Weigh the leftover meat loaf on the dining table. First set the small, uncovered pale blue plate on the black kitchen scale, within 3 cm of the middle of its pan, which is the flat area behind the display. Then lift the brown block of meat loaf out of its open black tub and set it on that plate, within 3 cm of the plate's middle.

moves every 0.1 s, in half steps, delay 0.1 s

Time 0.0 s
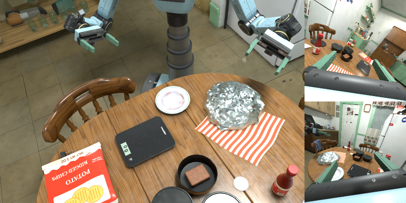C552 R434675455570507429436461434110e407716553 L574684423437507423425471559110e595721527

hold
L489508508505498503500
L472522518511498506490
L461534524520496509500
L457544523526494514478
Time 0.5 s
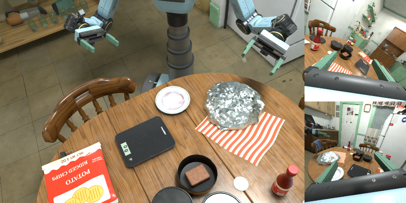C552 R434675455570507429436461434110e407716553 L570687426437509423425465556101e593722530

L461548512531492516500
L468548501531492516484
L471546494531492516500
L469544492533492517484
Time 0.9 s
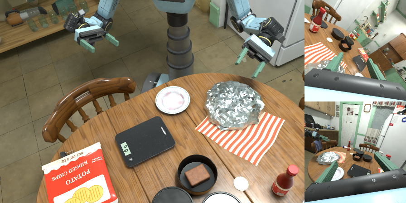C552 R434675455570507429436461434110e407716553 L562698428440520422428445542070e587723535

L463542493533494517500
L457542494533494515485
L451542497533492515500
L443540500531492518486
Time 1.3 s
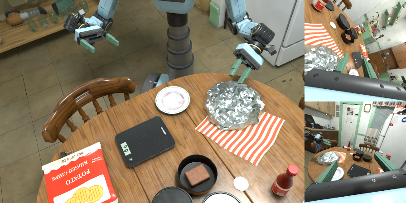C552 R434674455570507429436461434110e407716553 L554707426441532425434428521041e581725533

L432542504531492518500e436512493
L423544509533492515494
L414542517531494516500
L409544526529494516500
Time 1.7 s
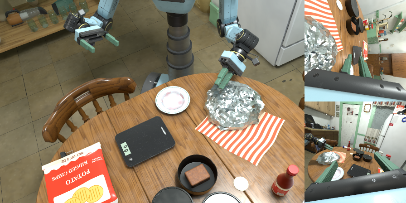C552 R434675455570507429436461434110e407716553 L538716428441541431444417499021e568727532

L410544537528494514500e442492535
L416544549526494512500e483488547
L428546561524494511500e503484560
L442548573522494511500e508478570
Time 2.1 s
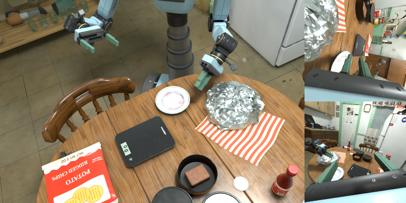C552 R434675455570507429436461434110e407716553 L519726437440549437453414479021e557726540

L459548581520496511500e505470578
L480548582518498510500e512464579
L494542568511498506500e536466563
L503534550e545474544
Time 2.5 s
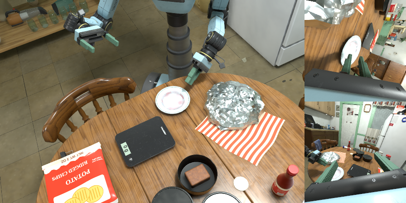C552 R434674455570507429436461434110e407716553 L511737454438553442461415465021e559719557

L506522527e528484526
L502512512e512494510
hold
hold
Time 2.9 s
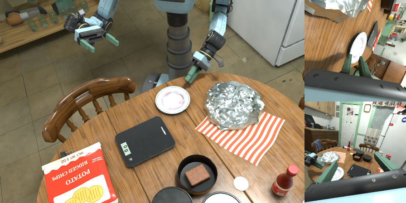C552 R434675455570507429436461434110e407716553 L512741459438553442461415464021e565715563

L502500500
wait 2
L498502500
L493510497
L489520492
L484528486
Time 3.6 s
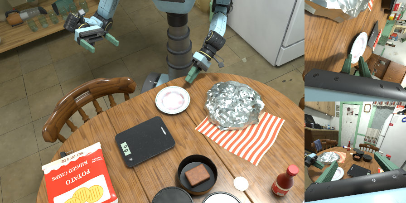C552 R434674455570507429436461434110e407716553 L512742459438553443461415464021e565716563

L482532485
L479528483
L479520481
L481512483
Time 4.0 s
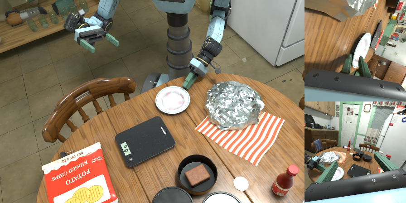C552 R434674455570507429436461434110e407716553 L508748456438553442461415464021e562718559

L486506488
L493504495
L498502498
hold
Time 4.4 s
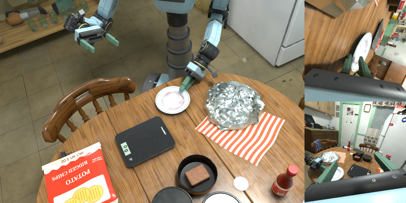C552 R434674455570507429436461434110e407716553 L505750453438553442461415464021e559720557

L500500500500500500479
hold
hold
hold
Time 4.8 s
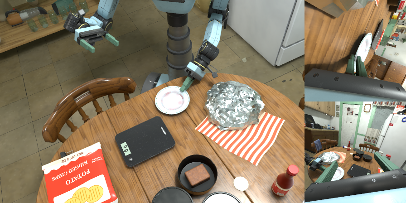C552 R434674455570507429436461434110e407716553 L505750453437552442461415465007e559720557

L500502500
L500488500502500500500
L500468500498500502500
L500448500491500509500
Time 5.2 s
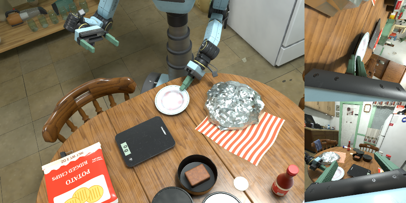C552 R434675455570507429436461434110e407716553 L504747453436550441463413466005e560720557

L500436498486500516500
L500432498484500516500e525496506
L500444498486500514500e523496503
L498468498e512498502
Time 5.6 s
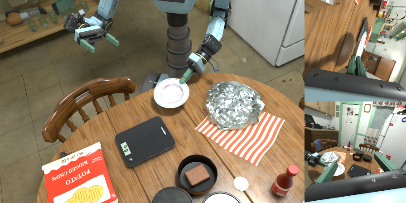C552 R434674455570507429436461434110e407716553 L504734453432538437472407475004e563719558

L498490500
hold
L500498500498500502500
hold
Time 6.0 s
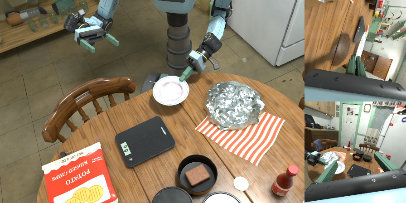C552 R434675455570507429436461434110e407716553 L504731453431535437474406476004e564718559

hold
L489500479
L475500455498502500500
L464498433498504502500
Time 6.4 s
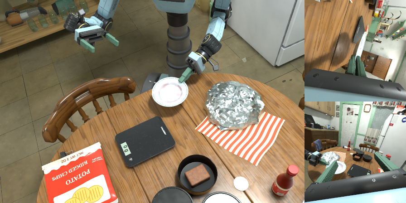C552 R434674455570507429436461434110e407716553 L502731449431534437475406477004e563719557

L458498421500504502500
L455498414500504500500
L453498412498506500500
L452498410498506502500
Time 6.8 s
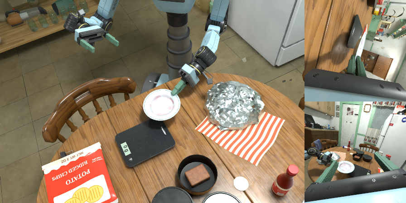C552 R434674455570507429436461434110e407716553 L493731432428535439474406478004e554726538

L453500412500504502500
L453504416500504500500
L458510421498504500500
L468516436
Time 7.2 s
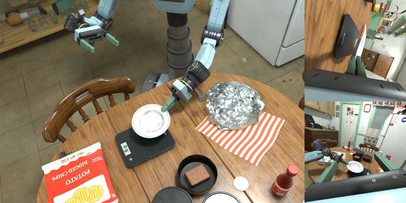C552 R434675455570507429436461434110e407716553 L482732412426535442473406479004e547727516

L479518455
L491512479500500500500
L499504494
hold
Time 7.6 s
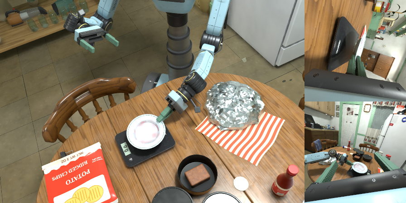C552 R434675455570507429436461434110e407716553 L478736404426535443472406479004e544726505

hold
L498512500504500497500
L498526500507500491500
L498534500508500489500
L498534502510500486500
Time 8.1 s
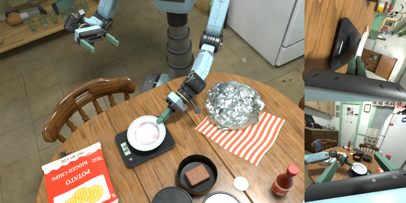C552 R434675455570507429436461434110e407716553 L478738404427539444469408476004e543725504

L500528502509500491500
L500524502505500493500
hold
L500518502507502493516
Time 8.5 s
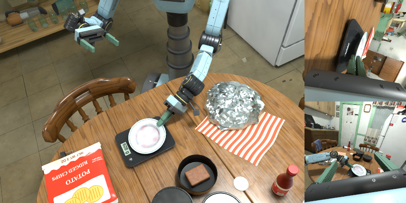C552 R434674455570507429436461434110e407716553 L478743404429545445464411473004e542725504

hold
hold
hold
hold
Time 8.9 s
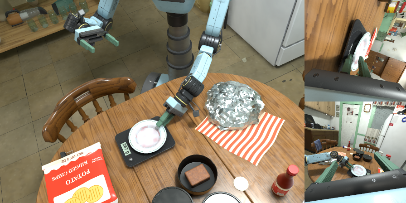C552 R434675455570507429436461434110e407716553 L478745404430548447462412471020e542725503

hold
L516498514
L534490525
L536462527495502497500
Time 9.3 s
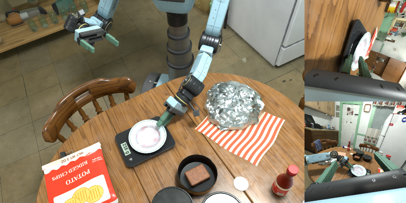C552 R434675455570507429436461434110e407716553 L479745405430549447461413470020e543725504

L530434522491508493500
L516416514488516488500
L507408507483522482507
L503410504479524479500
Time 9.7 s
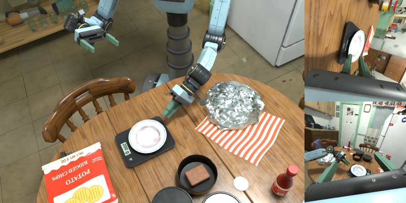C552 R434674455570507429436461434110e407716553 L485732410430550449455414478020e548726506

L503414504479524479514
L503420504481524479500
L504422501481524479507
L505426495481524481500
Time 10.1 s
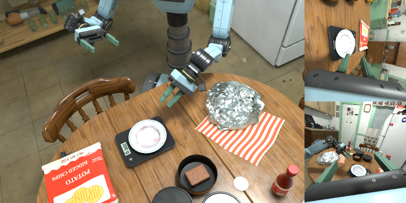C552 R434674455570507429436461434110e407716553 L486713411430553453439421501034e552724494

L508430487479526481507
L516442471479526481500
L522454456481524479507
L524470446481524479500
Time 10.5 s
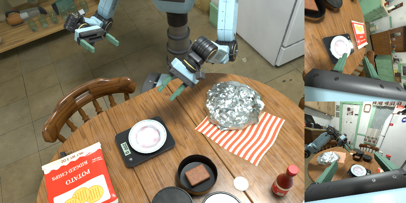C552 R434674455570507429436461434110e407716553 L489699408430557457430433525048e557717478

L525484440481524481508
L527492435479524481500
R500498500 L527496433479524481507
R500490500 L529498433479522481500
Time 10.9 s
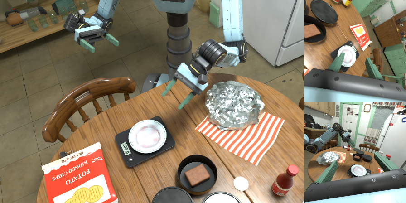C552 R434674455570507429436461434110e407716553 L494694395432562461427451548063e563707465

R500482500 L531498433479522479507e511458462
R500474500 L530498431479524479500
R500468500 L530498427479524479504
R500460500 L531498423479522479500
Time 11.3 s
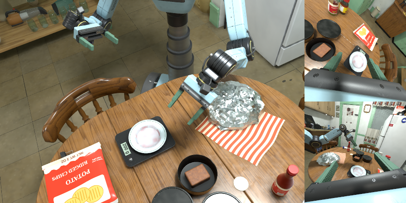C552 R434671455570507429436461434110e405715551 L500694380435567463432471567077e566697455

R500458500 L535498422479522479500
R500460500 L535498420481522481500
R500464500 L537498420483520482500
R498470500 L533500433488512490500
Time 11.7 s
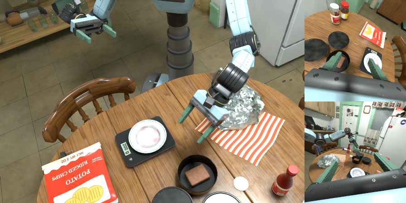C552 R434662455570507429436461434110e401711547 L508693362440571464442492581081e566683447

R498478500 L525500452493504495500
R500488500 L513500476
hold
L500500500500500500500
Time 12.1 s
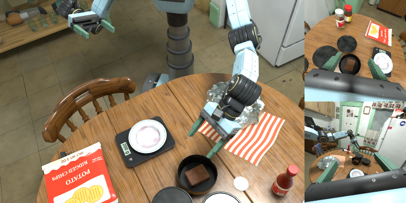C552 R434657455570507429436461434110e399709545 L514693351441572463447500585081e563671442

L500500500
hold
hold
R500506500e504508497 L498506500e496508501
R500518500e504520497 L500518500e496520501
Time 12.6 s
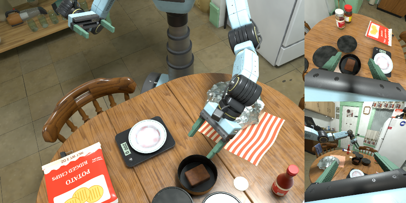C552 R434657455570507429436461434110e399709545 L514693351441572463447500585081e563671442

R500530500e500530498 L500532500e498530500
R500538500e500538500 L500540500e500538500
R500548500e503544504 L498548500e500544500
R500550500e503546506 L500550500e500544502
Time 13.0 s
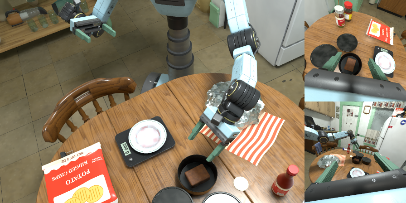C552 R434663455570507429436461434110e400715545 L514700351441572463447500585081e562677442

R500544500e500542502 L500544500e500542500
R500542500e500540500 L500540500e500542500
R500542500e500542500 L500542500e500542500
R500542500e500542500 L500542500e500542500
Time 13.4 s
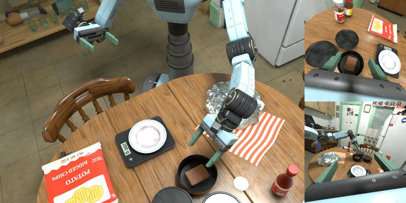C552 R434674455570507429436461434110e400725545 L514710351441572463447500585081e562687442

R500540500e500540500 L500540500e500540500
R500536500e500538498 L500536500e500538500
R500538500e500538498 L500538500e500538500
R500538500e500538500 L500538500e500538500
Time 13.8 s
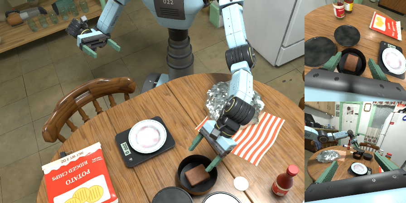C552 R434683455570506429436461434110e400734545 L514719351441572463447500585081e562696442

R500538500e500538500 L500538500e500538500
R500538500e498538500 L500538500e500538500
R500538500e498538500 L500540500e500538500
R500538500e500538498 L500538500e500538500
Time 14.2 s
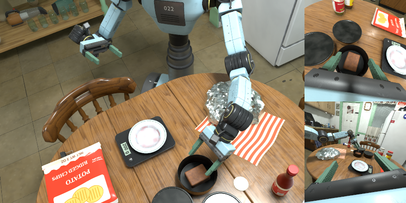C552 R434691455570506429436461434110e400743545 L514728351441572463447500585081e562705442

R500536500e499538496 L500534500e500538500
R500528500e495534493 L500526500e500534498
R500514500e495520495 L500514500e500520498
R500504500
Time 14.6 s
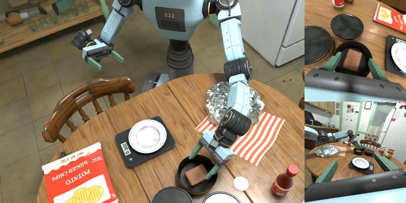C552 R434699455570507429436461434110e400751545 L514735351441572463447500585081e562713442

L500500500
hold
hold
hold
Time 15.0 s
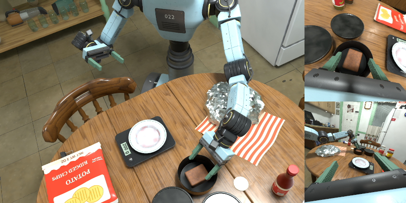C552 R434699455570507429436461434110e399752544 L514735351441572463447500585081e562714442

L495520497
L491542493502500498500
L489554492502498498500
L491554491500498498497
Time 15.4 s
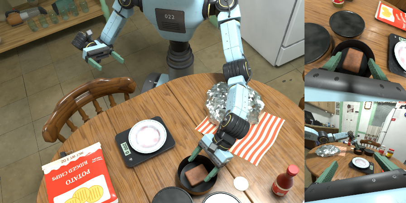C552 R434699455570507429436461434110e399752544 L513740350442573464447500585081e561714442

L491550493
L493536495
L498518498
hold
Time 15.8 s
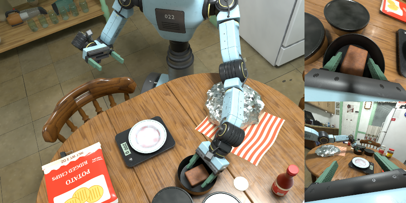C552 R434699455570507429436461434110e399752544 L511750348443573463446500584078e557714442

L500502500
L500502500502500500478
hold
hold
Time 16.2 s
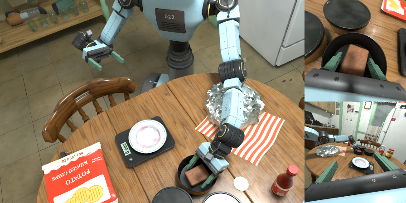C552 R434699455570507429436461434110e399752544 L511751348443573463446500584071e557713442

hold
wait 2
L500500500500500500497
L500500500500500500496
L500500500500500500508
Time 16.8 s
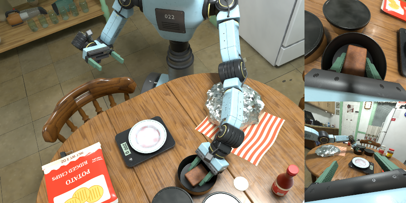C552 R434699455570507429436461434110e399752544 L511751348443573464446500584056e557713442

L500500500500500500497
hold
L500500500
hold
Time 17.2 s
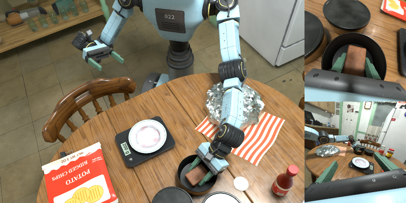C552 R434699455570507429436461434110e399752544 L511751348443573464446500584053e557713442

L500500500500500500497
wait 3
R500496500 L500498500
R500486500e500486500 L500486500e498486500
R500470500e500470500 L500468500e498470500
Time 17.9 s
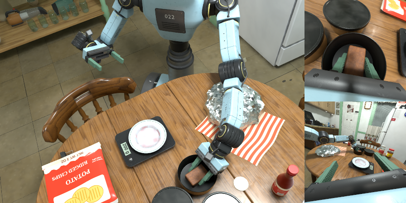C552 R434699455570507429436461434110e399752544 L511751348443573463446500584051e557713442

R500456500e498458498 L498452500e500460500
R500450500e495454495 L500448500e502458500
R500452500e497456496 L502450500e502458500
R500460500e500460500 L500456500e500460500
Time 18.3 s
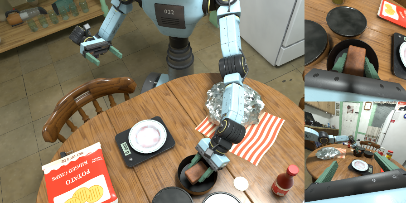C552 R434690455570507429436461434110e399743543 L510742348443573464446500584051e557705442

R500460500e500462500 L500460500e500460500
R500462500e500462500 L500462500e500462500
R500462500e502462502 L500462500e500462500
R500464502e502462502 L500462500e500460500
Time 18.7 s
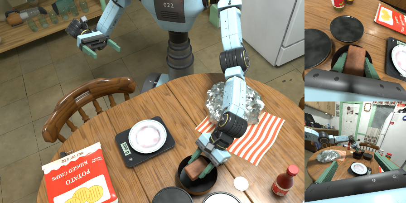C552 R434681455570507429436461434110e398734543 L511733348443573464446500584051e557696442

R500468500e503464506 L500466500e500462500
R500480500e505474507 L500478500e498472500
L500494500
hold
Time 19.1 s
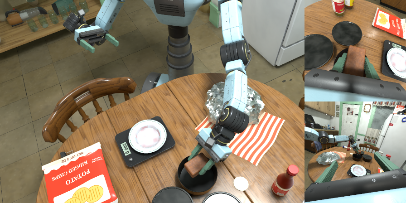C552 R434674455570507429436461434110e399727544 L511726348443573463446500584051e556688442

hold
hold
hold
L488492512
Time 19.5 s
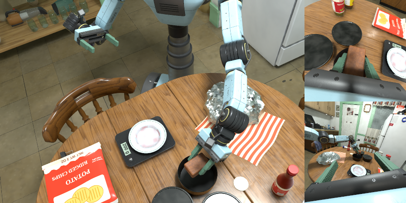C552 R434675455570507429436461434110e399727544 L511726348443573464446500584051e556688442

L474488526
L457492541
L445496553
L436500562
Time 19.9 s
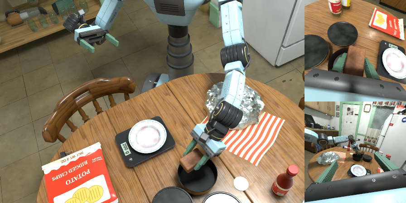C552 R434674455570507429436461434110e399727544 L505725354443573463446500584051e558696444

L431500565
L429498565
L431498565e479538525
L431498565
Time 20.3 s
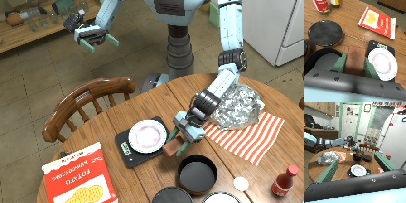C552 R434674455570507429436461434110e399727544 L490725368443573463446500584051e557707450

L431500567500500500500
L433510564
L436522562
L443538555
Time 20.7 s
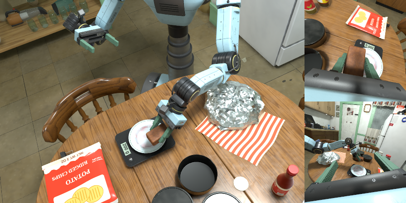C552 R434674455570507429436461434110e399727544 L475726383443573463446500584051e552713455

L454550543
L470552529e484526527
L482542517
L493524507
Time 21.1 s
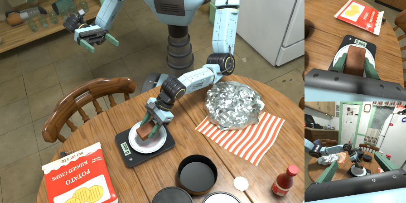C552 R434674455570507429436461434110e399727544 L465736392443573463446500584051e548720461

hold
hold
hold
L502510500
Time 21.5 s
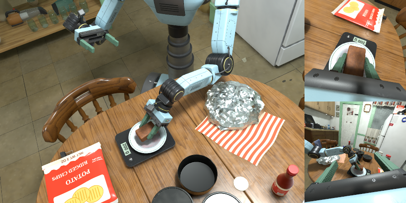C552 R434674455570507429436461434110e399727544 L464739393443573463446500584051e547721462

L502520500
L500524500
L500522500
L500518500
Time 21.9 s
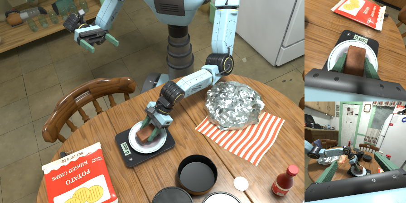C552 R434674455570507429436461434110e399727544 L464743393443573463446500584051e548722463

L500514500
L500508500
hold
hold
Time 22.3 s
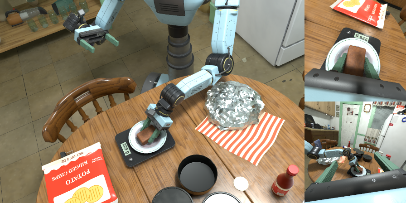C552 R434674455570507429436461434110e399727544 L464746393443573463446500584051e548722464

hold
L500500500500500500520
hold
hold
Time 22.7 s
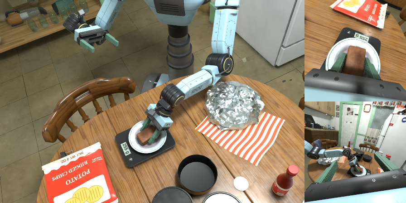C552 R434674455570507429436461434110e399727544 L464746393443573463446500584062e548722464

hold
L502488502500500500503
L505464503
L507438503496500503511
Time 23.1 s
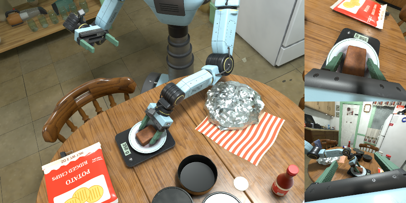C552 R434674455570507429436461434110e399727544 L464744393442573463446500584074e548722464

L505418503493500509500
L500408500490500516500e505496495
L493406495487500520500e500498498
L491418493487500520500
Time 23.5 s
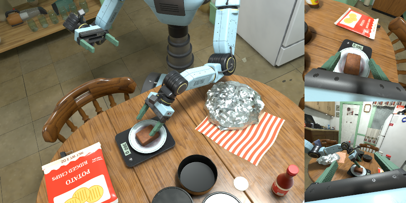C552 R434674455570507429436461434110e399727544 L465725394437566459446500584085e550721462

L491436493490500516500
L493458495494500511500
L496482499
hold
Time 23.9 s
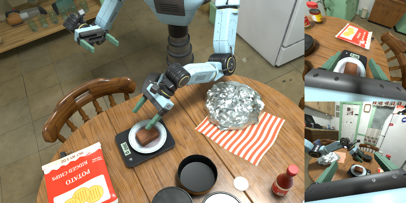C552 R434674455570507429436461434110e399727544 L463713393430556455446500584085e549720461

hold
hold
hold
hold
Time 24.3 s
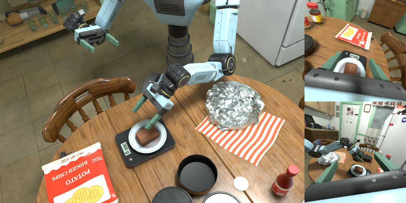C552 R434674455570507429436461434110e399727544 L463713393430556455446500584085e549720461

hold
hold
hold
hold
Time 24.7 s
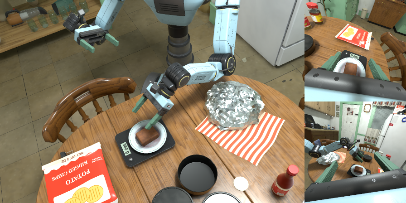C552 R434674455570507429436461434110e399727544 L463713393430556455446500584085e549720461

done
